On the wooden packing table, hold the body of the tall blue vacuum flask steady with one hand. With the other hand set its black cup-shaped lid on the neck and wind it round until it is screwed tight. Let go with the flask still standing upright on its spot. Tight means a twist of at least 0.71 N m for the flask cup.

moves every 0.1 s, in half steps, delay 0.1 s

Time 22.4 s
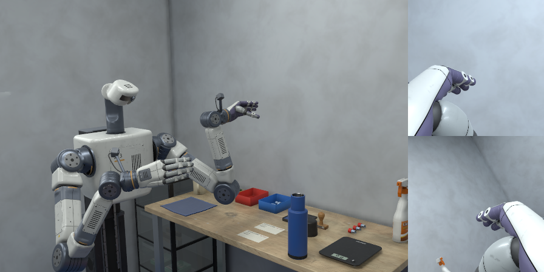C509 R476572573577511563560457433096t515488623i521606624m504606625r487607622l472604602e382648574 L555542698599515499494537407096t515512623i521394624m504394625r487393622l472396602e520626678

hold
B500501505
B500504517
B500508532
B500511547
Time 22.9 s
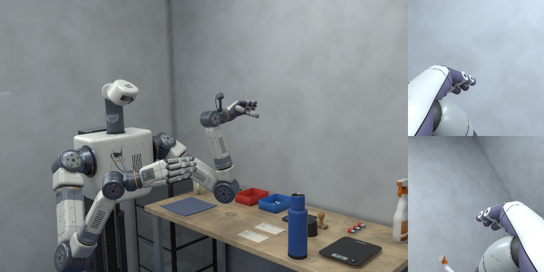C509 R480572575575510565562457435096t515488623i521606624m504606625r487607622l472604602e384648574 L554541704599515503497537407096t515512623i521394624m504394625r487393622l472396602e520626681

B501514559
B501516566
B502517568
B503516568
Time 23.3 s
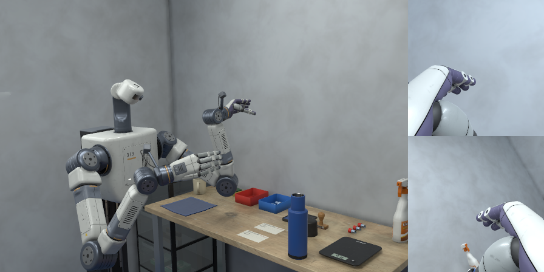C509 R504572600560511579574456449096t515488623i521606624m504606625r487607622l472604602e412648579 L551542740596515522516537408096t515512623i521394624m504394625r487393622l472396602e522626713

B503514563
B503512553
B503509539
B502505524
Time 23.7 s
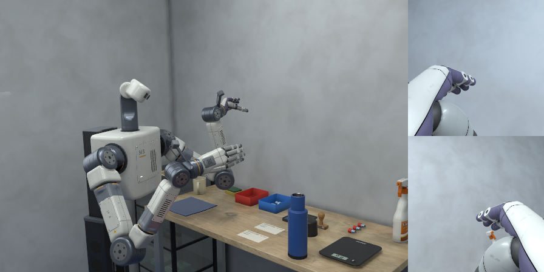C509 R519572620548511587581456461096t515488623i521606624m504606625r487607622l472604602e429648584 L544542766592515537529536412096t515512623i521394624m504394625r487393622l472396602e519626732

hold
hold
hold
hold
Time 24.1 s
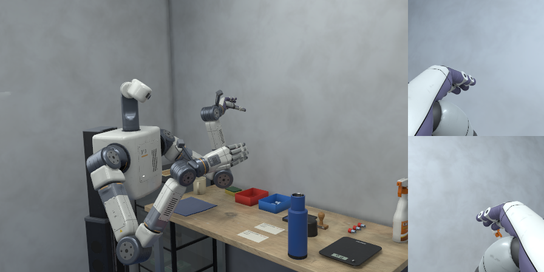C509 R521572622545510589582456463096t515488623i521606624m504606625r487607622l472604602e434648586 L542542769591515539532537413096t515512623i521394624m504394625r487393622l472396602e518626737

hold
hold
hold
hold
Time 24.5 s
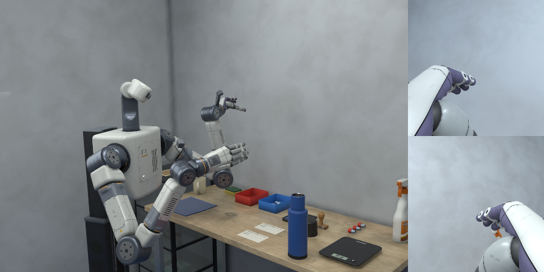C509 R521572623545511588582457463096t515488623i521606624m504606625r487607622l472604602e434648586 L542542769591515539532537413096t515512623i521394624m504394625r487393622l472396602e518626737

R503504499499502502500 L508506490501498503500
R508510496501502504500 L519516477504494508500
R513518494501504509500 L536530458510492514500
R519528490500506513500 L548540441516494521500e474536495
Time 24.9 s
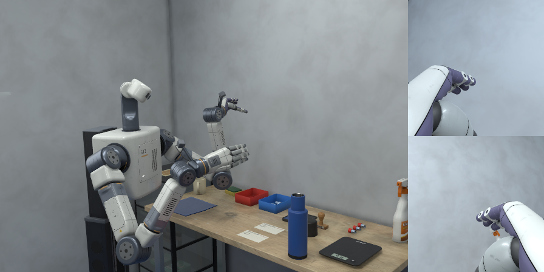C509 R522574622546511588583458462096t515488623i521606624m504606625r487607622l472604602e434648586 L545544766589518542533540414096t515512623i521394624m504394625r487393622l472396602e517628736

R526536488500510519500 L563554425524502523500e464544500
R532544486501512522500 L570564416529512525500e455552507
R537550485500514525500 L572570415534526523500e445556523
R539558484498516529500 L572572417538542520500e437554546
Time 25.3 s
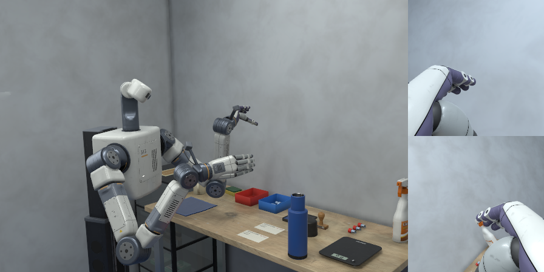C509 R529584619551519584585472455096t515488623i521606624m504606625r487607622l472604602e434648586 L560558748588525541518563424096t515512623i521394624m504394625r487393622l472396602e507640737

R541560485498516529500 L570574421539556516500e427548574
R544560484500518530500 L567574424540566512500e424532601
R543562486500518530500 L567576424541574510500e423512623
R543562487501516526500 L568578427541578510500e434484634
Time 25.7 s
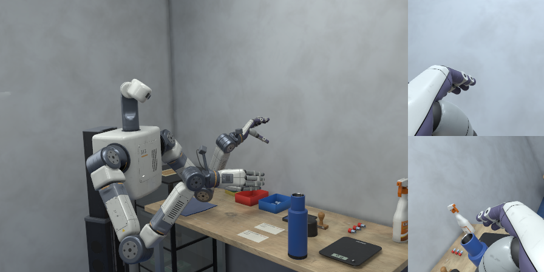C509 R538597615556531577583491444096t515488623i521606624m504606625r487607622l472604602e437648588 L575574730596527507481583447096t515512623i521394624m504394625r487393622l472396602e492647756

R545564486503514522500 L569582425540580512500e454454636
R544566488505514515500e501504509 L568582427540576514500e481424625
R544570490508514507500e486508504 L566582428538568518500e514400605
R541572491511512500500 L564584427539560522500
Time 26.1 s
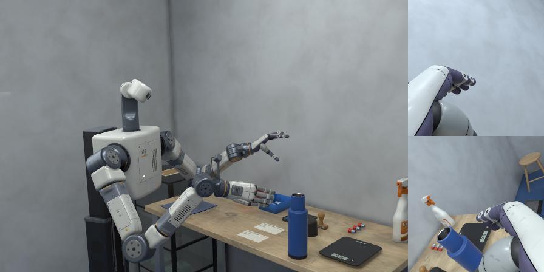C509 R548611613559535573577502436096t515488623i521606624m504606625r487607622l472604602e437649590 L590593712585541468454588491096t515512623i521394624m504394625r487393622l472396602e488633781

R539572491514512490500e477524528 L563588429543550528500
R540572495517512483500e473522522 L563592435546538533500e575398509
R538572501517510481500 L557594446546526539500e578434470
R535570502518508479500 L552596444548520544500e580450448
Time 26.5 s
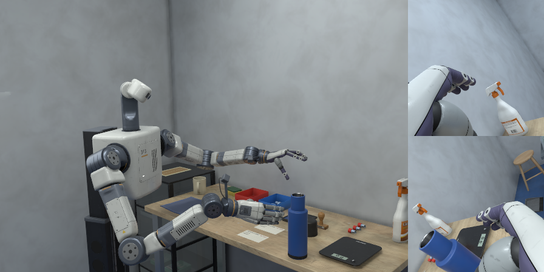C509 R557626612568520571572502431096t515488623i521606624m504606625r487607622l472604602e432653595 L601615698561571464437571532096t515512623i521394624m504394625r487393622l472396602e502614784

R532566505516508480500 L548602447552520552500e587452427
R528558506513506481500 L544604454552522558500e586462405
R523548506511506487500 L534594463545522558500
R518538504508504490500 L523580472536522553500
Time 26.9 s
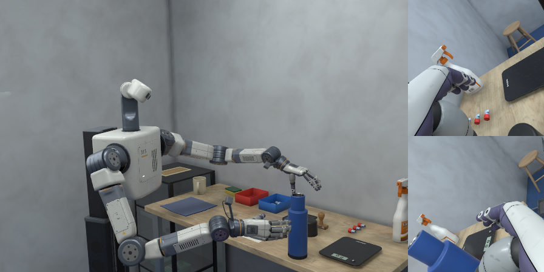C509 R562637613572505570570500428096t515488623i521606624m504606625r487607622l472604602e431656599 L609636691527595485424531558096t515512623i521394624m504394625r487393622l472396602e516607771

R513524507505502493500 L512556483524518540500
R507514505 L507534492515512524500
R502506505 L503516499509504512500
L500506500503500503500
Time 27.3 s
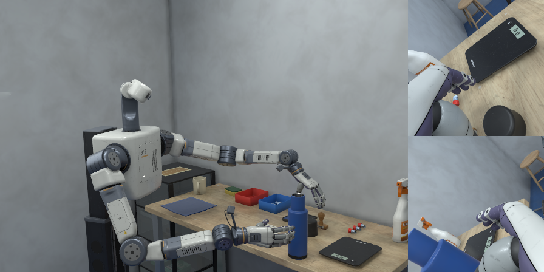C509 R565642614573500568568500427096t515488623i521606624m504606625r487607622l472604602e432655599 L610647688501600500428501569096t515512623i521394624m504394625r487393622l472396602e526604752

L501500503500500500500
hold
hold
R507500505 L500506500t500496501i500504501m500505500r500505500l500503502
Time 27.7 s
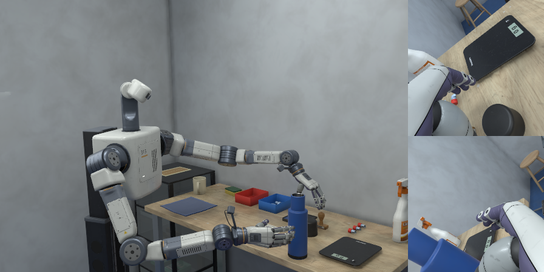C509 R565642614573500568568500427096t515488623i521606624m504606625r487607622l472604602e432655599 L610647688500600500428500569096t515512623i521394624m504394625r487393622l472396602e526604751

R515498512 L501514498
R529498525 L503526499t500496501i500504501r500504500l500503502
R542498536 L503536497t500494501i500503501m500500501
R552498546 L503548497t500499500i500501500m500501500r500501500
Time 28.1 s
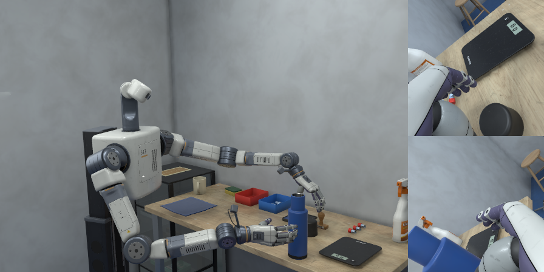C509 R571641619573500569569500427096t515488623i521606624m504606625r487607622l472604602e438654603 L610652688500600500428500569093t515507624i521399626m504398625r488398622l472399604e526606750

R556498552 L503558499
R559498555502502501500 L503560499
R559500555 L501560498
R554500551 L501554498
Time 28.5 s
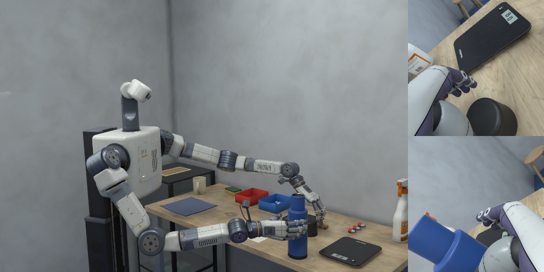C509 R581641628573500568568500427096t515488623i521606624m504606625r487607622l472604602e446651611 L611663687500600500428500569092t515507624i521400625m504399625r488399622l472399604e525610748

R547500542500500500500 L500544500500498500500
R534500529 L500528500
R519500517 L500516500
R507498509 L498508499
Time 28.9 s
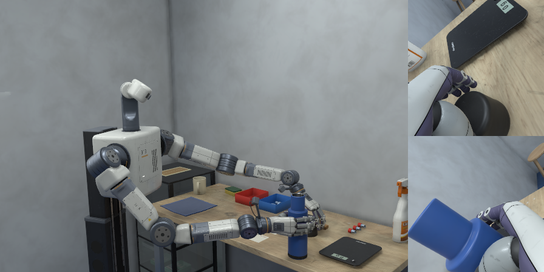C509 R590641637573500568568500427096t515488623i521606624m504606625r487607622l472604602e457645617 L611671687500600500427500569092t515507624i521400625m504399625r488399622l472399604e524613745

hold
R500500500
hold
Rt500505501i500495501m500495500r500495500l500497502 Lt500494500i500505500m500505500r500505500l500504502
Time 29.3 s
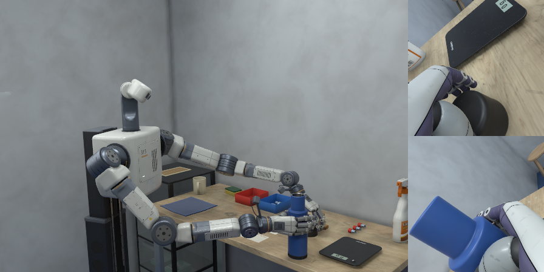C509 R591641637573500568568500427096t515488623i521606624m504606625r487607622l472604602e457645618 L611672687500600500427500569092t515507624i521400625m504399625r488399622l472399604e524614745

hold
Rt500505501i500493501m500495500r500495500l500497502 Lt500495500i500505500m500505500r500505500
Rt500506500i500494500m500495500r500495500l500496502 Lt500495500i500505500m500505500r500505500l501503502
Rt500506500m500495500r500495500 Lt499494500i500505500m500505500r500505500l501503501
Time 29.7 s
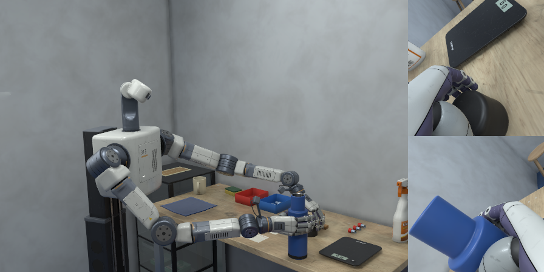C509 R591641637573500568568500427089t515495624i521597626m504600625r488600622l472600605e457645618 L611672687500600500427500569079t515500624i521406625m504406625r488405622l472403606e524614745

Rt500505500i500496500m500495500r500495500l500497501 Li500505500m500505500r500505500l500504502
Rt500505500i500495500m500495500r500495500 Lt500495500i500505500m500505500r500505500l500506502
Rt500506500i500495500m500495500r500495500 Lt500495500i500505500m500505500r500505500l500505501
Rt500506500i500496500m500495500r500495500l501491504 Lt501500500i500505500m499500500r500505500l500506501
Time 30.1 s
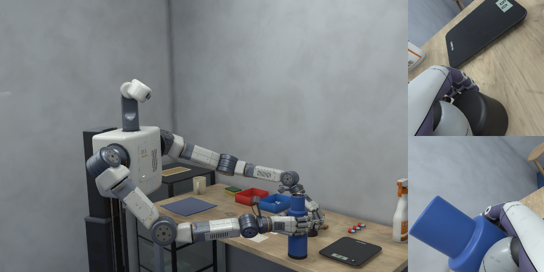C509 R591641637573500568568500427077t515501624i521592625m504594625r488594622l472597606e457645618 L611672687500600500427500569069t515495624i521412625m504410625r488411621l473410609e524614745

Rt500505500i500495500m500495500r500495500l501485504 Lt500499500i500501500r500505500
Rt500499500i500495500m500495500r500495500l500487503 Lt500490500i500503500m500502500
Rt500499500i500495500m500495500r500495500l500498500 Lt500479499i500508500m501505500
Ri500495500m500495500r500495500l500503500 Lt501474498i500511500m501507500r500503500
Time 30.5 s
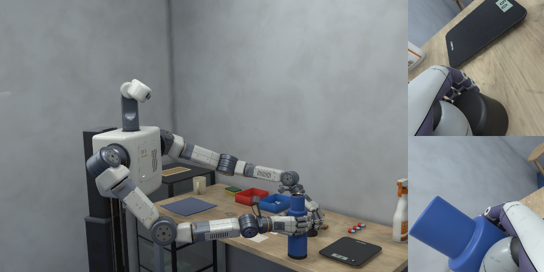C509 R591641637573500568568500427069t515502624i521586625m504588625r488588622l473585609e457645618 L611672687500600500427500569067t515494624i521413625m504411625r488415622l473415610e524614745

Ri500495500m500495500r500495500 Li500512500m500507499
Ri500495500m500495500r500495500 Li499514499m500509499r500504500l500501500
Ri500495500m500495500r500495500
Ri500495500m500495500r500495500 Lt500476497i499513499
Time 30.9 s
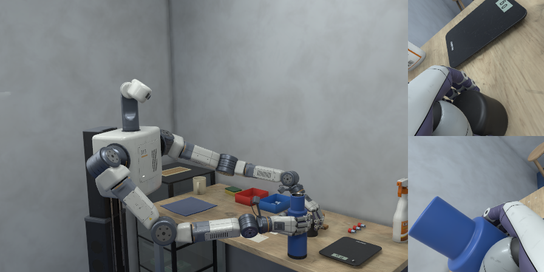C509 R590641637573500568568500427064t515501624i521580625m504582625r488582622l473589609e457645618 L611672687500600500427500569065t516492625i521414625m504411625r487415622l473416610e524614745

Ri500495500m500495500r500495500 Lr501504500
Ri500501500m500495500r500501500
Rt500503501i500499500m499500500r499500500l500501500
Rt500512500i500495499m500499499r500499500
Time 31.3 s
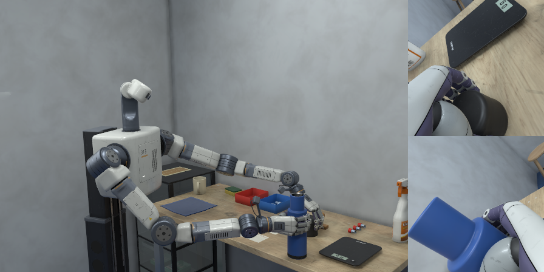C509 R590641637573500568568500427062t515500624i521578626m504578626r487580622l473589609e457645618 L611672687500600500427500569065t516492625i521414625m504411625r488415622l473416610e524614745

Rt500522500i500490499m500496499
Rt501528499i500486498m500493499r501496499 L502498501
Rt500524499l500499500 L500486500
Rm500492498 L501468498500496500500
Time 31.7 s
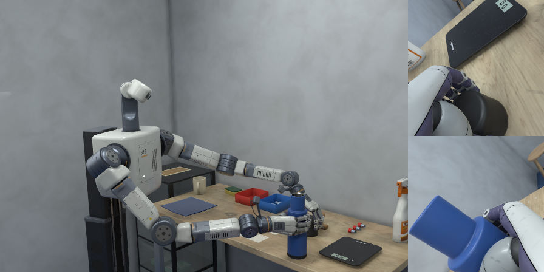C509 R590641637573500568568500427057t516505624i521578625m504578626r488580622l473590609e457645618 L611671687500600500427500569065t516492625i521414625m504411625r488415622l473416610e524613745

R501502498i499485497l500498500 L499440497500486500500e504472525
L498416495500476500500
R501504498 L495392490500464500500t499476497
Ri500486498r500496500l500498500 L493380483500452500500
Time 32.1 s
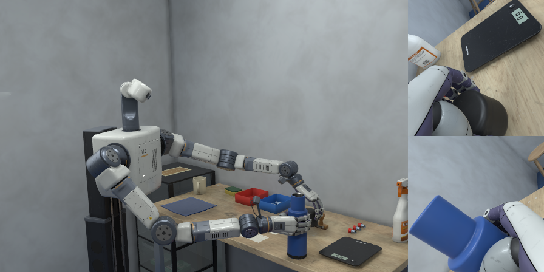C509 R591641637573500568568500427057t516505624i521577625m504578625r488580621l473588609e457644618 L610654686500600500417500556065t516492625i521414625m504411625r488415622l472416610e525607750

L492374476500442500500
L488378468500440500500
L484380456500438500500
Rt498522499m501493498l500499500 L479386446499438502500e524442432
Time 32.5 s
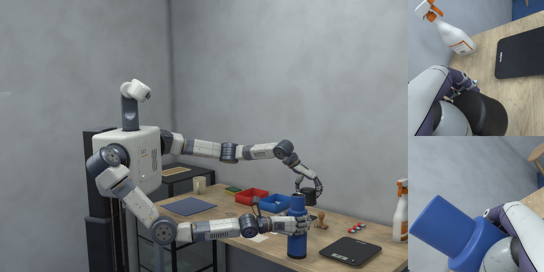C509 R591641637573500568568500427057t517505624i521577625m504578625r488579622l473586609e457644618 L608628680501600500401501516065t515492624i521414625m504411625r488415622l472416610e529597745

L475398434499438502500
L470406422502438501500
L462424408502440501500
R501504498 L457440398501440503500
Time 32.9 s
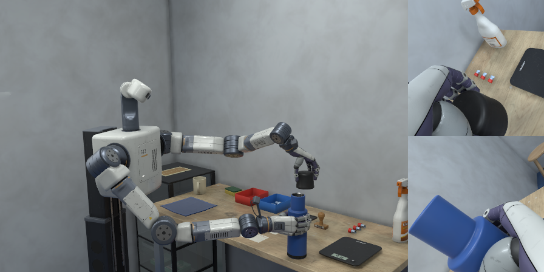C509 R591641637573500568568500427057t516505624i521577625m504578625r488579622l473585609e457644618 L602610667501600500403501476065t515492624i521414625m504411625r488415622l472416610e532588730

L454464389501444503500
L453484386502450501500
L456502397502462501500
Rt497522499l500499500 L463512417500476500500e451464398
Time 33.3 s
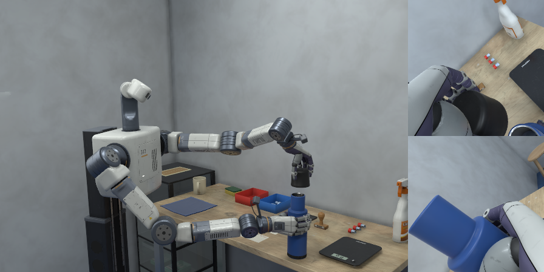C509 R591641637573500568568500427057t516505624i521577625m504578625r488579622l473585609e457644618 L593603644500600500419500441065t515492624i521415625m504411625r488415622l472416610e527578699

L475514445500488500500e463470436
L488510468
L495508485500498500500
hold
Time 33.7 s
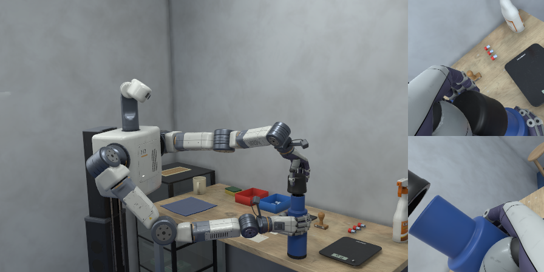C509 R591641637573500568568500427057t516505624i521577625m504578625r488579622l473584609e457644618 L587605634500600500425500434065t515492624i521415625m504411625r488415622l472416610e519572682

Rt497523499r500495499l500498500 L503502499
L503500499
hold
hold
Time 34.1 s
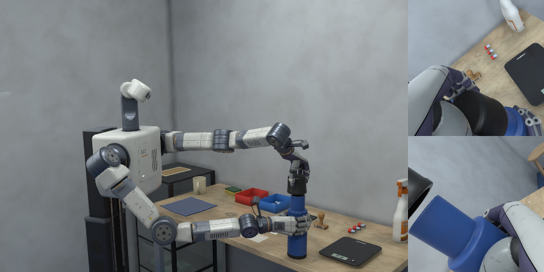C509 R591641637573500568568500427057t516505624i521577625m504578625r487579622l473584609e457644618 L588605634500600500425500434065t515492624i521415625m504411625r488415622l472416610e519572682

L503504499
L505508498
L508508496
L506508496e494492498
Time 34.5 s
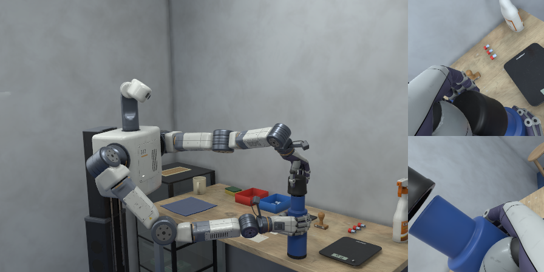C509 R591641637573500568568500427057t516505624i521577625m504578625r487579622l473584609e457644618 L588606633500600500425500434065t515492624i521415625m504411625r488415622l472416610e518572681

L503508499e501494503
L502508501e502496507
L502510501
Rt496523498l500498500 L503508499
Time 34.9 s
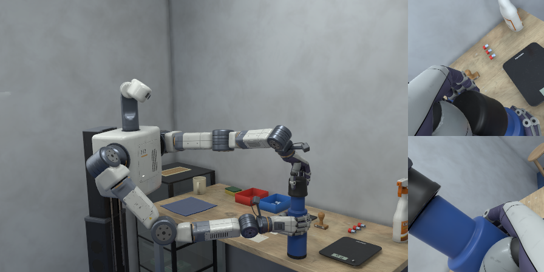C509 R591641637573500568568500427057t516505624i521577625m504578625r487579622l473584609e457644618 L589608633500600500425501434065t515492624i521415625m504411625r488415622l472416610e518571681

L501510498
L501508498
Rt496523499l500497501 L502506501
hold
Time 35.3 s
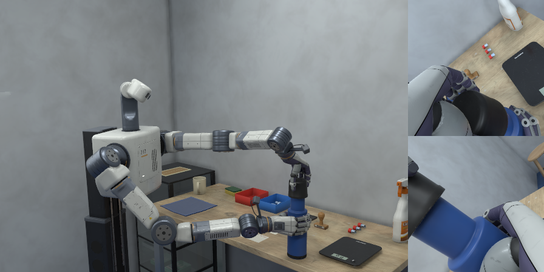C509 R591641637573500568568500427057t516505624i521577625m504577625r487579622l473583609e457644618 L589609633500600500425501434065t515492624i521415625m504411625r488415622l472416610e518572681

L501502498
Rl501499500
L501502498
L502514501
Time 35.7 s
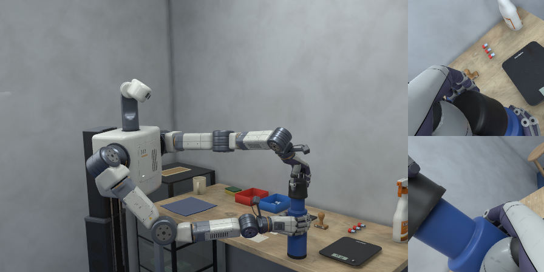C509 R591641637573500568568500427057t515505624i521577625m504577625r487579622l473584609e457644618 L588610633500600500425500434065t515492624i521415625m504411625r488415622l472416610e518572681

L502526501
L502538501
L503542499e504516512
L503540499
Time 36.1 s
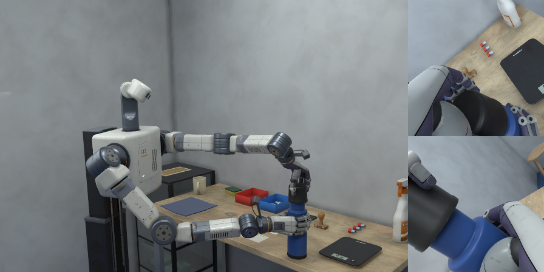C509 R591641637573500568568500427057t515505624i521577625m504577625r487579622l473584609e457644618 L588615633500600500425500434065t515492624i521415625m504411625r488415622l472416610e519575682

L502530501500502500500
L501520498500512500500
L501512498500528500500
L498506499499552502500
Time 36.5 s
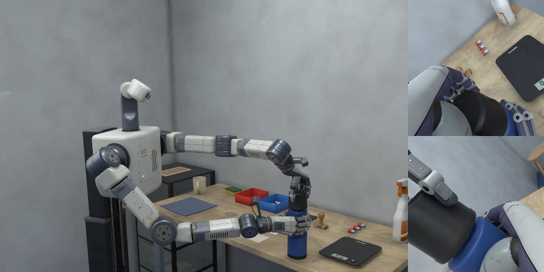C509 R591641637573500568568501427057t515505624i521577625m504577625r487579622l473584609e457644618 L588621633500600500421501438065t515493624i521415625m504411625r488415622l472416610e521578685

L496504499499572502500
L496504499500586500500
L494504498500592500500e530510602
L494504500500592500500
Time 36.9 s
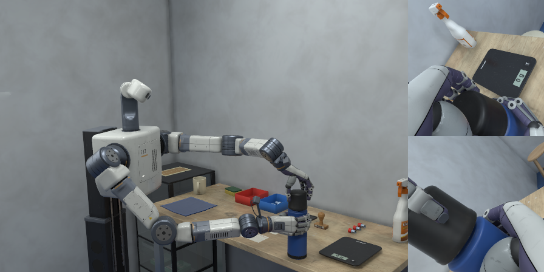C509 R591641637573500568568500427057t515505624i521577625m504577625r487579622l473584609e457644618 L587621633500600501401500488065t515493624i521415625m503411625r488415622l472416610e529581703

L495504502497594501500
L495504502497594501500
L497504503500594500500e505512553
L497504503500594500500
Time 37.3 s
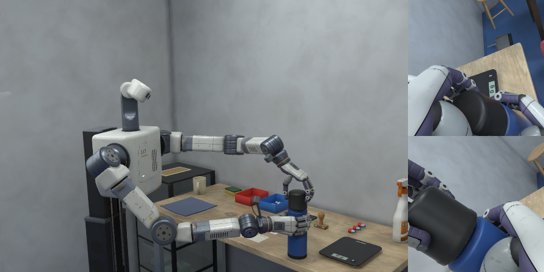C509 R591641637573500568568500427057t515505624i521577625m504577625r487579622l473584609e457645618 L585621634500600500419500559065t515493624i521415625m503411625r488415622l472416610e532585723

Rt498523499l499498500 L499504504500594500500
L501504504497594501500
L500504506499592502500
L502504507500590500500t498476497
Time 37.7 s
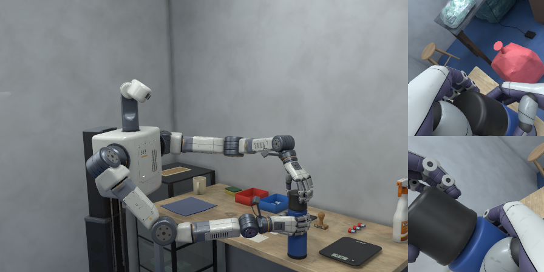C509 R591641637573500568568500427057t515505624i521577625m504577625r487579621l473584609e457645618 L585621635500600500475500597065t516493624i521415625m504411625r488416622l472416610e532588722

Rl500497501 L502504505500582500500
L503504503500562500500
L503504503500542500500
Rl500498500 L504504501500522500500
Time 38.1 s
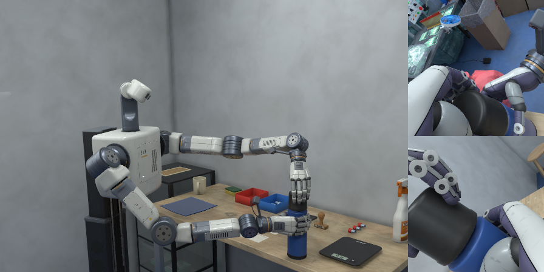C509 R590641637573500568568500427057t515505624i521577625m504577625r487579621l473583609e457645618 L585621636500600500518500598065t516493624i521415625m504411625r488416622l472416610e531585710

L502504501
hold
hold
Rt499527498i499484497m500492498l500497501 L504504499500496500500t498482499i500509500m500506500
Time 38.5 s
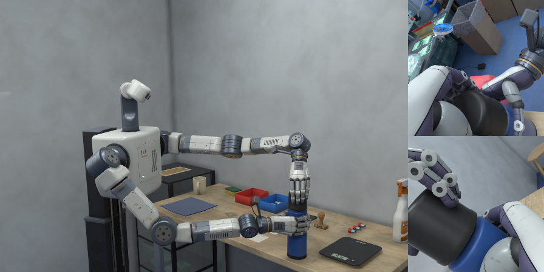C509 R590641637573500568568500427057t515505624i521577625m504577625r487579621l473584609e457645618 L585621636500600500524500597065t516493624i521415625m504411625r488416622l472416610e530583706

Rt499531497i499483496m500491498 L503504499500494500500t499494500i500503500m500502500r500501500
Rt499532497i500482496r500495499 L502504501500492500500t500501500i500499500m500499500r500499500l500499500
Rl500498500 L504504501502490501500t501503500i500497500m500497500r500497500l500498500
L504504499502480501500t501504500i500495500m500495500r500495500l500497500
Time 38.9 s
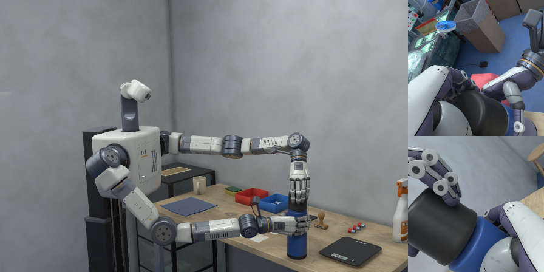C509 R590641637573500568568500427056t515505624i521576625m504577625r487579621l473584609e457645618 L585621636500600500519500598069t515495624i521413625m504409625r488414622l472415610e530585709

L503504497500466500500t500508500i499491500m500491500r500490500l500492498e511510548
L503502497500442500500t500506500m500495500
L502500494500420500500i500496500m500499500l500494498
L503500492498410499500m500502500r500499500l500496499
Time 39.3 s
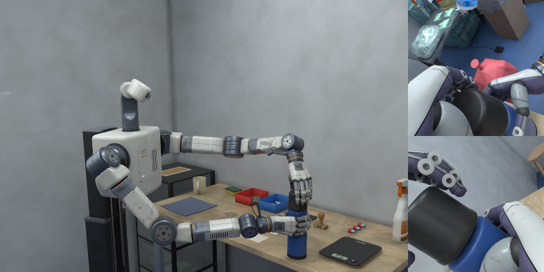C509 R590641637573500568568500427056t515505624i521576625m504577625r487579621l473584609e457644618 L585622635500600501487499599083t515502624i521404625m504403626r487405622l472408608e532586717

L503500492497408501500i500501500l500497499
L505500493497406501500
L506500494499404502500
L508500496500400500500
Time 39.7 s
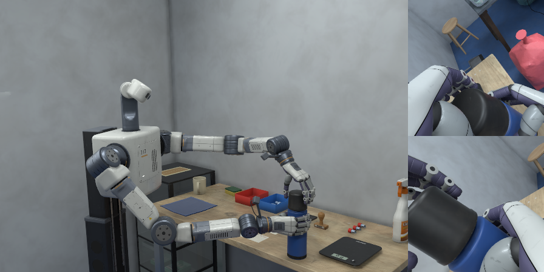C509 R590641637573500568568500427056t515505624i521576625m504577625r487579621l473584609e457645618 L586622634500600500422500563082t515502624i521405625m504404626r487404622l472404607e532584724

L508502496500396500500
L508500496500392500500
L507502498500392500500
L507500498502394501500
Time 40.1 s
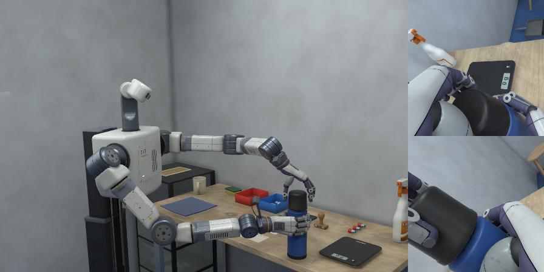C509 R590641637573500568568500427056t515505624i521576625m504577625r487579621l473584609e457645618 L587622634500600499400500501082t515502624i521405625m504404626r487404622l472404607e531583714

L504500499502406501500
L503500499501418503500
L502502501501434503500
L501502503502452501500
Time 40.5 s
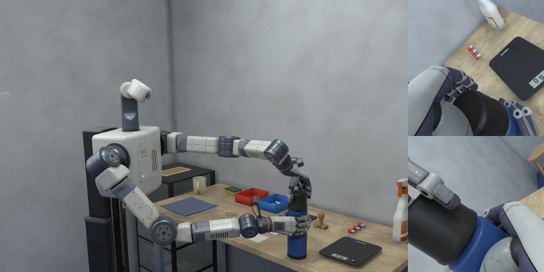C509 R590641637573500568568500427056t515505624i521576625m504577625r487579621l473584609e457644618 L588622634500600499423499436082t516502624i521405625m504404626r488404622l472404607e522580687

L501502503500472500500
hold
L502502501500498500500
hold
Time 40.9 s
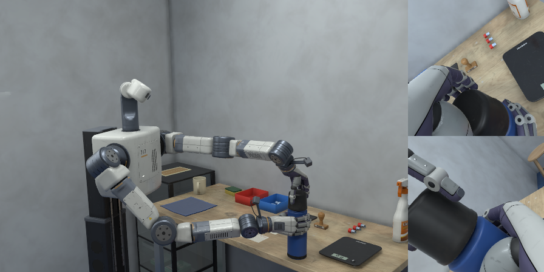C509 R590641637573500568568500427056t515505624i521576625m504577625r487579621l473584609e457644618 L588622634500600499431499427082t515502624i521405625m504404626r488404622l472404607e518578681

Lt500496500i500503500m500503500r500503500l500503501
L501502498500502500500t500495500i500505500m500505500r500504500l500504502
L500502500500506500500t499495500r500504500l500503501
L502502501500508500500t499495500i500504500m500505500r500504500l500509502
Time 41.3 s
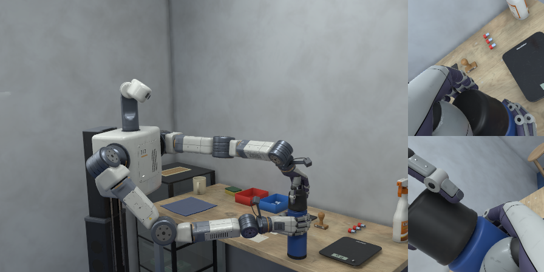C509 R590641637573500568568500427056t515505624i521576625m504577625r487579621l473584609e457645618 L588622634500600500430500429073t515497624i521410625m504409626r488408622l472408608e519579682

L502502501500508500500t500495500i500505500m500505500r500504500l500508501
L501502498500506500500t500495500m500505500r500504500l500507500
L501502498500508500500t500501500i500505500m501500500r500504500l500504500
L501502498499516502500t500491500m500502499r500505500l500499500
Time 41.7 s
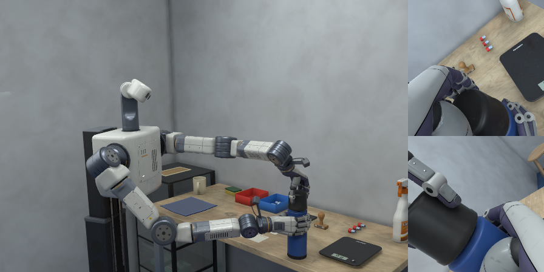C509 R590641637573500568568500427056t515505624i521576625m504577625r487579621l473584609e457645618 L588622634501600500426500432068t516495624i521413625m504411626r488413622l472417609e521580685

L501502498499526502500t500478499i500510500m500506499e524500540
L499502497500548500500t501466495i500516499m500509499
L499502497500570500500m501510499
L498502499500584500500t500468495i500519499m501512499r500505499l500501500
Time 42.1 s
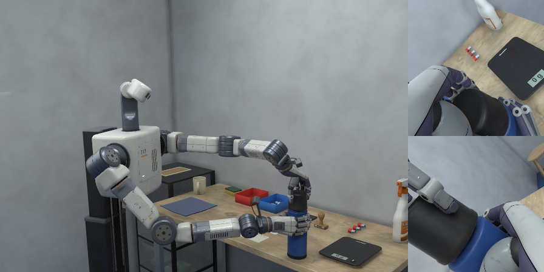C509 R591641637573500568568500427056t516506624i521577625m504577625r487579621l473584609e457644618 L587622633500600500411500454064t516492625i521413625m503411625r487416622l472415609e525580693

L497502501500590500500
L498502499500592500500e521508592
L496502499500594500500
L496502501500594500500
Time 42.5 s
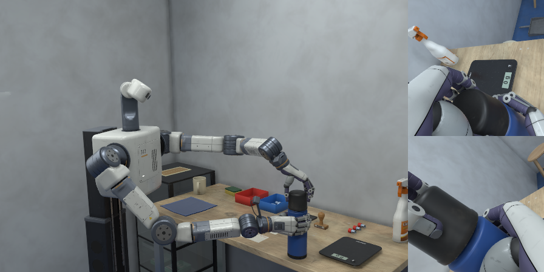C509 R591641637573500568568500427056t516506624i521577625m504577625r487579621l473584609e457644618 L587622633500600500401500516064t516492625i521414626m504412625r487417621l472416609e531583713

L497502501500594500500
L499502502500594500500
L499502504500594500500
L499502504498594499500t499468494r501504500
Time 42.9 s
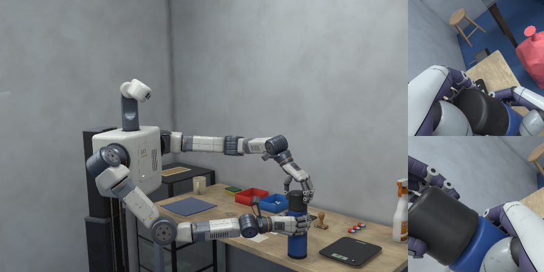C509 R591641637573500568568500427056t516506624i521577625m504577625r487579621l473584609e457644618 L586622634499600501434499575064t516492625i521414626m504412625r487417621l472416609e532586724

L499502502498594499500
Ri499482497r501495500l501497500 L499502502500590500500
L501502503500586500500
L500502500501568498500
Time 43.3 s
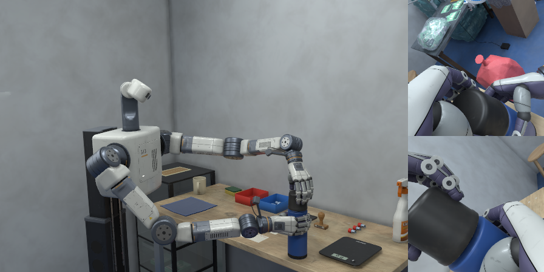C509 R591641637573500568568500427056t515506624i521577625m504577625r488579622l473583609e457644618 L585622635499600500501500600064t516492624i521414626m504412625r488417622l472416609e531587714

L500502500499548497500
L500500500500526500500
L502502501500510500500
hold
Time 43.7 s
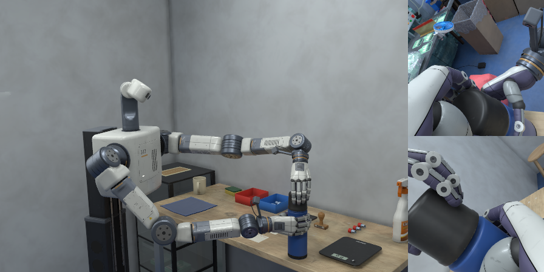C509 R591641637573499568568500427056t515506624i521577625m504577625r488579622l473584609e457644618 L585622635499600500523500597064t516493624i521414626m504412625r488417622l472416609e529583703

L500500500
Lt499467494i500517498
hold
Lt499470496i499515499m501510499
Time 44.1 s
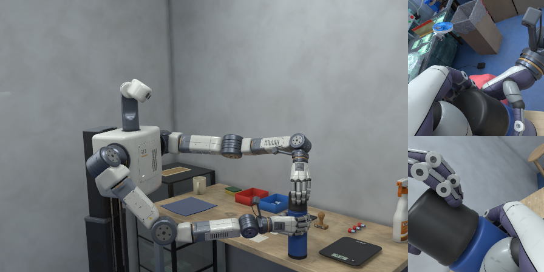C509 R591641637573500568568500427056t515506624i521577625m504577625r488579622l473584609e457644618 L585622635500600500523500597064t515493624i521415626m504412625r488417622l472416609e529583704

L501500498500498500500t500486500i500507500m500504500r500502500
L501500498500496500500t501500500i500499500m500499500r500499500
Ri499482496r500494499l500496501 L500502500500494500500t501502500i500497500m500497500r500497500l500497500
L502502501500492500500t501503500i500495500m500495500r500495500l500495500
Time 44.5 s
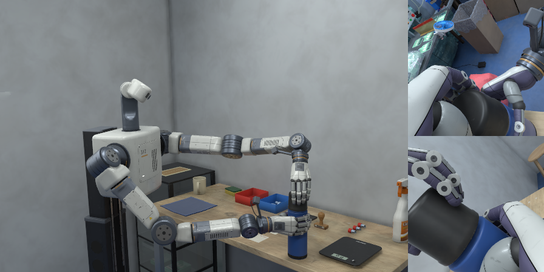C509 R591641637573499568568500427056t515506624i521577625m504577625r488579622l473584609e457644618 L585622635500600500521500598068t515495624i521414626m504411626r488416622l472416609e529583705

L503500499500484500500t501509500i500491500m500491500r500489500l500489498
L501500498500472500500m500495500r500490500e511512548
Rl500498500 L501502498500448500500t500504500i500496500m500498500l500494498
L501502498500426500500t500499500
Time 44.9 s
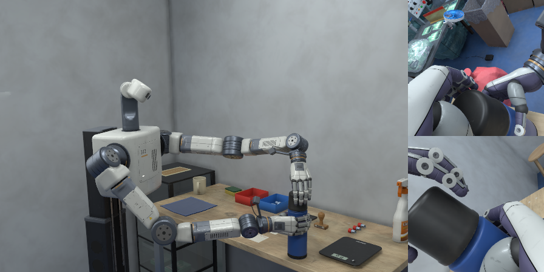C509 R591641637573500568568500427056t515506624i521577625m504577625r488579622l473583609e457644618 L585622635500600501499499600085t516504624i521405626m504404626r488405622l472405607e531586715

L501500496498412499500
L502500494498410499500
Rl501497501 L501500492500408500500e499516510
L503500492500402500500e497520484
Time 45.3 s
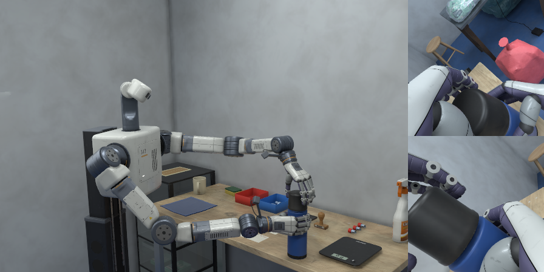C509 R591641637573500568568500427056t515506624i521577625m504577625r488579622l473583609e457644618 L586622635500600501439500579082t516502624i521405626m504404626r488404622l472404607e532588724

L505502493500396500500
Rl500498500 L506500496500396500500
L506500496500402500500
L505500498500424500500
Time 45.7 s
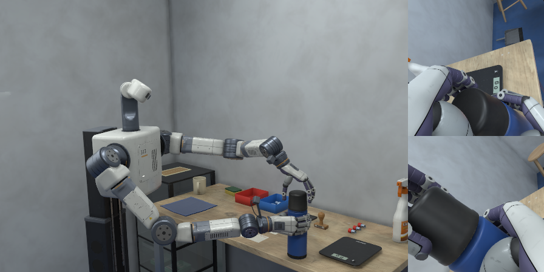C509 R591641637573500568568500427056t516506624i521577625m504577625r488579622l473583609e457644618 L586622634500600500402500517082t516502624i521405626m504404626r488404622l472404607e531588715

L503500497502450501500
L502502501502474501500
L500502500502490501500
hold
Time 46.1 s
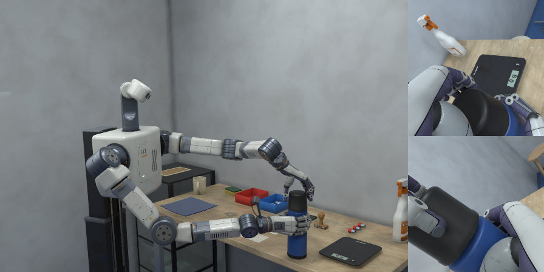C509 R591641637573500568568500427056t516506624i521577625m504577625r488579622l473583609e457644618 L587622634500600500400500493082t516502624i521405626m504404626r488404622l472404607e530588708

hold
hold
hold
L503502497
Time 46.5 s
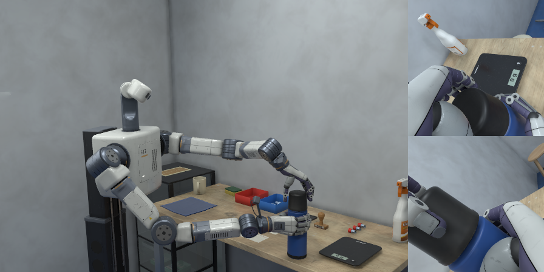C509 R591641637573500568568500427056t516506624i521577625m504577625r488579622l473583609e457644618 L587622634500600501400500493082t516502624i521405626m504404626r488404622l472404607e530587708

hold
hold
hold
L501502498500504500500t499495500i500504500m500504500r500505500l501504502
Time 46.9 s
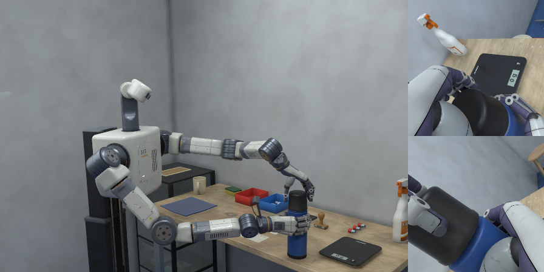C509 R591641637573500568568500427056t516506624i521577625m504577625r488579622l473583609e457644618 L587622633500600501400500493082t516502624i521405626m504404626r488404622l472404607e530587708

L501502498500506500500
L500502500500506500500t500495500i500504500m500504500
L500500500500506500500t500495500i500504500m500505500r500505500l500505501
L500502500499508502500t500495500i500504500m500505500l500508501
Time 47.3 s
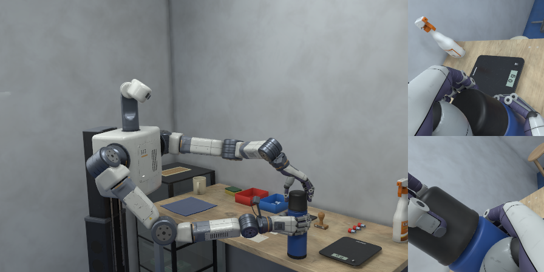C509 R591641637573500568568500427056t516506624i521577625m504577625r488579622l473583609e457644618 L587622633500600501400500498071t515496624i521410626m504409626r488410622l473409608e530588709

L501502498499510502500t500495500i500504500m500500499r500505500
L500502500500516500500t500499500i500504500r500505500l500505500e504496518
L500502500500528500500t500495500i500502500m500502500r500503500l500499500
L500502500500550500500t500482499i500508500m500506500r500501500
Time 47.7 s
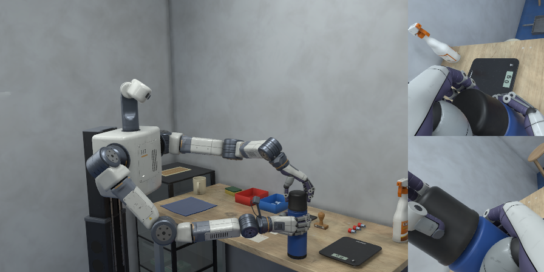C509 R591641637573500568568500427056t516506624i521577625m504577625r488579622l473583609e457644618 L586622633500600500401500511068t516494624i521412626m504409625r487415622l473416609e531587712

L499502502500568500500t500470496i500514499m500509499r500503500
L499502502500568500500t500467495i499516499m501509499r500504500l500499500
L499500502500558500500t500467494i499518499m501511499l500502500
L500500500498548499500r501505499
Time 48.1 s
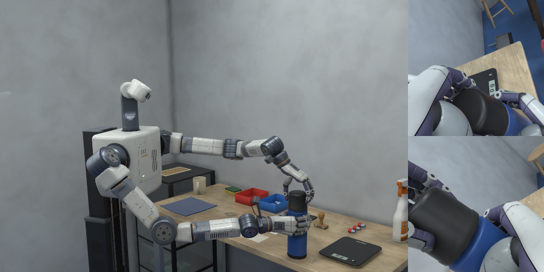C509 R591641637573500568568500427056t516506624i521577625m504577625r488579622l473583609e457644618 L586622634500600501413500549064t517491624i521413625m503411625r487416622l473414609e532589719

L502500501498540499500m501512499
L502500501500536500500t499467494
L502500501500536500500
L502500501498536499500e502496507
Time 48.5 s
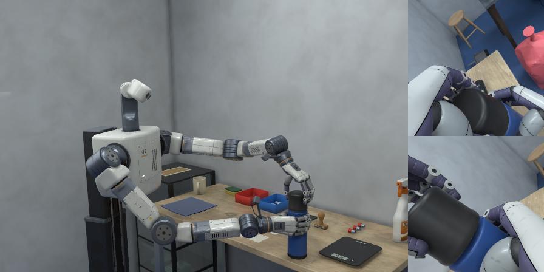C509 R591641637573500568568500427056t516506624i521577625m504577625r488579622l473583609e457644618 L586622634500600501431499573064t517491625i521413626m504411625r487416621l473416609e532591723

L502502501498536499500
L502502501501536498500
L500502500500536500500t495467494m501510499r501504500
L500502500498536499500t492467494r501504500
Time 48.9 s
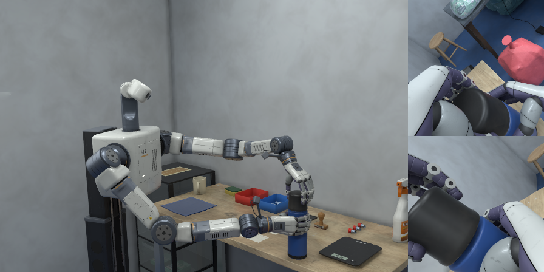C509 R591641637574500567567500426056t516506624i521577625m504577625r488579622l473584609e457645619 L586622634500600501451499587064t521491625i520413626m503412625r487417621l473416609e532591723

L500502500498538499500
L500502500500538500500t489467493i501519498r501504500
L498502499500538500500
L498502499499532497500t486467493m503510499r502503500
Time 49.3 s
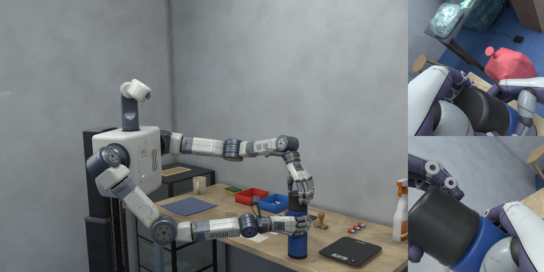C509 R591641637575500567567500425056t516506624i521577625m504577625r488579622l473584609e457645620 L586622635500600500474500596063t523490625i520413625m502412625r487418622l473416609e532591720

L500502500498522499500
Rt497530497l500496501 L502502501500518500500t484468493
L500502500500518500500t483468493r502504499
L500502500500518500500t482468493
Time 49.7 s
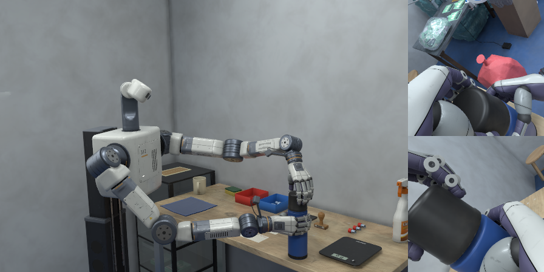C509 R591641637575500566566500425053t516508624i521576625m504576625r488579622l473585609e457645621 L586622635500600500488500599063t522490625i520412625m503411625r487418622l473416609e531590717

L500502500500516500500t481467492i501520499
L501502503500516500500
L501500503500518500500
L503502503500518500500
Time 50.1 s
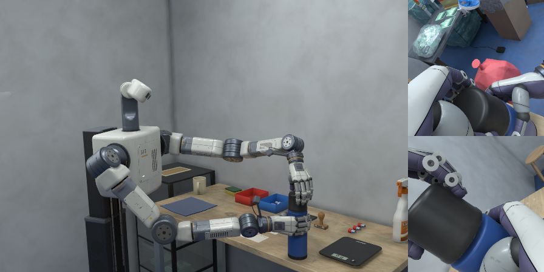C509 R591641637575500566566500425051t516508624i521575624m504575625r488577621l473585609e458645621 L585622635500600500496500600063t521490625i521412625m503411625r487417621l473416609e531590715

R501500498500500500500 L501500498500500500500
Rr500495499
hold
Lt485468492i501519498m503512498r502505500
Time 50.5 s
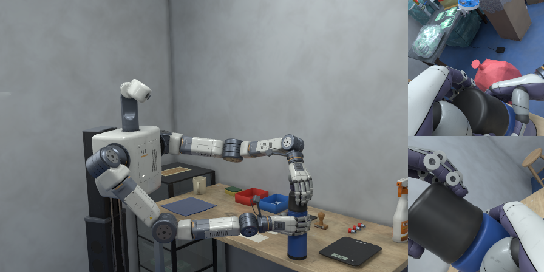C509 R592641637577501564564500423051t516509624i520575624m504574625r488577621l473585609e458645625 L585622634500600500493500600064t518490625i521413626m503411625r487416621l473416609e531590715

hold
Lt490470494i501517499m502511499r502505500
L501500503500502500500t494487499i500507500m501505500r500502500
L501500503500498500500t500501500i499499500m499499500r499500500
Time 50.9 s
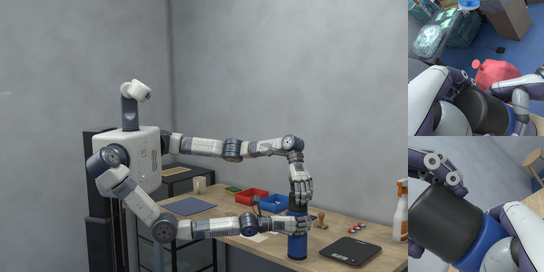C509 R592641637577501564564500423050t516509624i520575624m504574625r488577621l473585609e457645625 L585622634500600500493500600064t518491625i522412625m504411625r488416622l473416609e531590715

L501500503500496500500t499502500i499497500m499497500r500497500l500497500
L501500503500498500500t499504500i500496500m500495500r500495500l500495500
L502500501500500500500t498511499i500492500m500492500r500490500l500490498
Lt498509500i500493500
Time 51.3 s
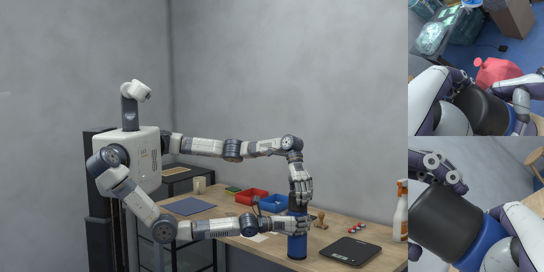C509 R591641637575501566566500425050t516509624i520575624m504574625r488576621l473585609e457645622 L585622635500600500490500600076t518496624i521407625m504405626r487410622l472410609e531590716

Lt498505500i500497500m501500500r500496500l500495498
Lt498500500i500503500m500504500
Rt497524497i500486498m500496499r500496500 Lt499503500i500499500m500499500r500495500l500495498
R500502500t498511500i500494500m500498500r500498500l500498500 L500496500t499507500i500496500m500494500r500492500l500494498
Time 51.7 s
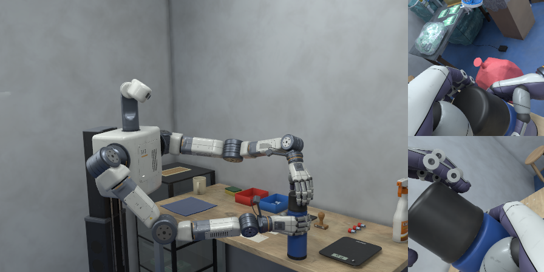C509 R591641637575501566566500425050t516509624i520575624m504574625r488576621l473585609e458645622 L586622634500600500490500600081t516501624i521405625m504405625r487406622l472405607e531590716

Rt500499500i500501500m500501500r500501500l500501500 L500488500l500495498
Rt500498500i500502500m500503500r500503500l500503500 L500474500t500503500i500497500
Rt500497500i500504500m500505500r500505500l500504500 L497462501500498500500
Rt499489500i500516500m500518500r500516500l500510497 L495452502498496499500
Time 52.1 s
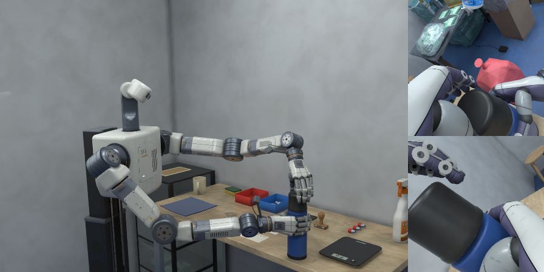C509 R591641637575501566566500425057t516505624i520578625m504577625r487579621l473589608e457645622 L585617635500600500490500600095t515508624i521399625m504398625r487398622l472399604e531588716

Rt499481499i500528500m500526501r500524501l498518492 L494444504497492497500
Rt499482498i500525499m500524501r500520500l499515493 L491446507493484495500
R498498499t500491498i501512498m500514499l500507496 L488450509489478494500
R496498499t500499500m500506499r500506499l501500500 L485454512486472491500
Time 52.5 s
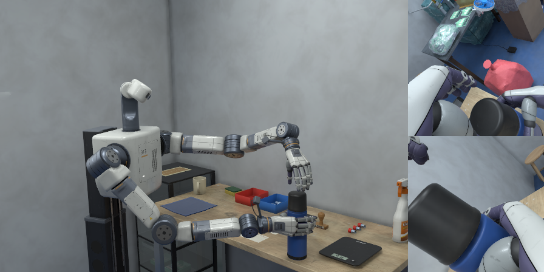C509 R591641637575500566566500425096t515486622i521606624m504604626r487603622l472605601e457645621 L584606636503600495480505598095t515508624i521399625m504398625r487398622l472399604e532586723

R494498498t500502501l500499501 L485460512484468490500e501502562
R495498496 L483466513482466490500e499502563
R496500494 L480468514482466490500
R492502493 L476470515484466490500
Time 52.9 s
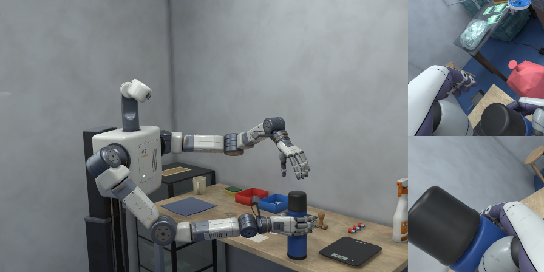C509 R590641636575500566566500425096t515487623i521606624m504606625r487607622l472605602e456645621 L580598638514598485458519589095t515508624i521399625m504398625r487398622l472399604e532587736

R485502488 L473472516482464490500
R474498478 L472474518482464490500
R464496468e466522469 L470478519482466490500
R451494457e453526452 L472482518484470490500
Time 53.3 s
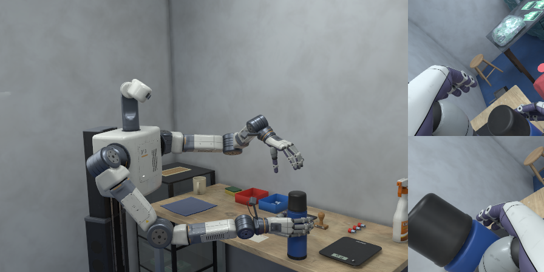C509 R586641633575500566566500425096t515488623i521606624m504607625r487607622l472604602e453648620 L576593641525595479441532574095t515508624i521399625m504398625r487398622l472399604e531587743

R440492447e443528450 L476488515488474492500
R435488443e440528460 L481492510491480495500
R435482443e441524462 L487496508494486498500
R442476448 L494498504
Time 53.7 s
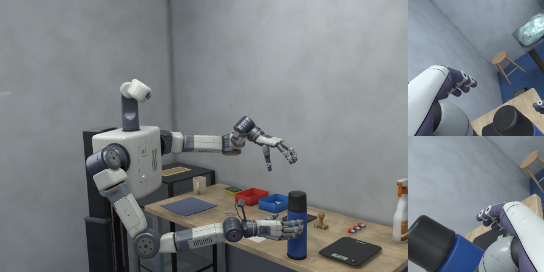C509 R572638620575501566566500425096t515488623i521606624m504607625r487607622l472604602e439655609 L571590644535591476431542559095t515508624i521399625m504398625r487398622l472399604e530589747

R449476457 L499498502500498500500
R464480468 L500500500
R478486479
R489492490
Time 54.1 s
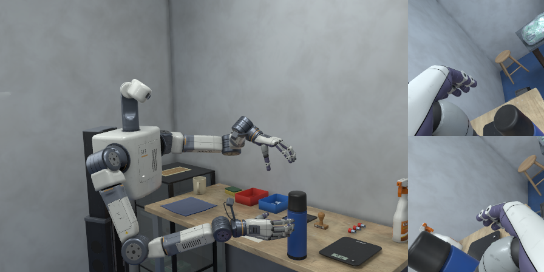C509 R564634613575500566566500425096t515488623i521606624m504607625r487607622l472604602e432656603 L571590644535591476430542558095t515508624i521399625m504398625r487398622l472399604e530589747

hold
hold
hold
hold
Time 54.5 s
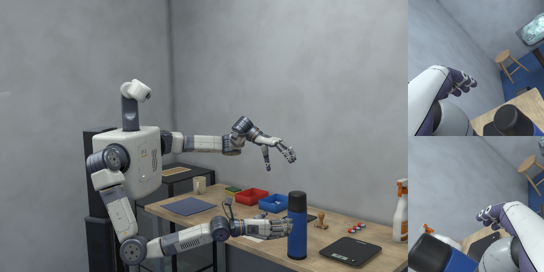C509 R563634612575500566566500425096t515488623i521606624m504607625r487607622l472604602e432656603 L571590644535591476430542558095t515508624i521399625m504398625r487398622l472399604e530589747

hold
hold
L499500502
hold
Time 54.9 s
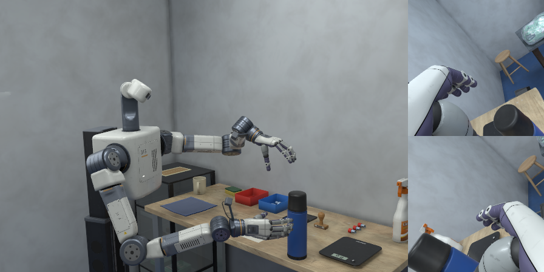C509 R563634612575500566566500425096t515488623i521606624m504607625r487607622l472604602e432656603 L571590644535591476430542558095t515508624i521399625m504398625r487398622l472399604e530589747

hold
hold
hold
hold
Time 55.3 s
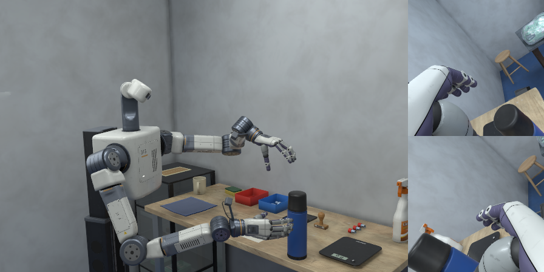C509 R563634612575500566566500425096t515488623i521606624m504607625r487607622l472604602e432656603 L571590645535591476430542558095t515508624i521399625m504398625r487398622l472399604e530589747

hold
hold
hold
hold
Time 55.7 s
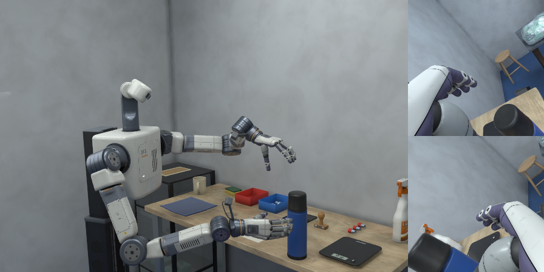C509 R563634612575500566566500425096t515488623i521606624m504607625r487607622l472604602e432656603 L571590645535591476430542558095t515508624i521399625m504398625r487398622l472399604e530589747

hold
hold
hold
hold
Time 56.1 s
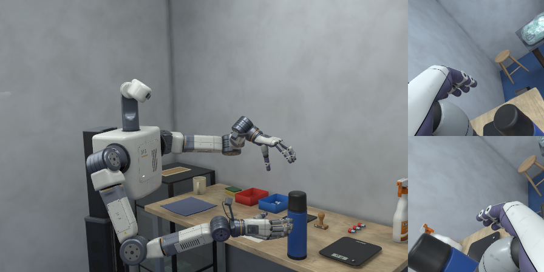C509 R563634612575500566566500425096t515488623i521606624m504607625r487607622l472604602e432656603 L571590645535591476430542558095t515508624i521399625m504398625r487398622l472399604e530589747

hold
hold
hold
hold
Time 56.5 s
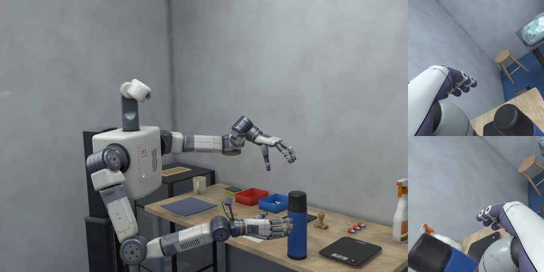C509 R563634612575500566566500425096t515488623i521606624m504607625r487607622l472604602e432656603 L571590645535591476430542558095t515508624i521399625m504398625r487398622l472399604e530589747

done
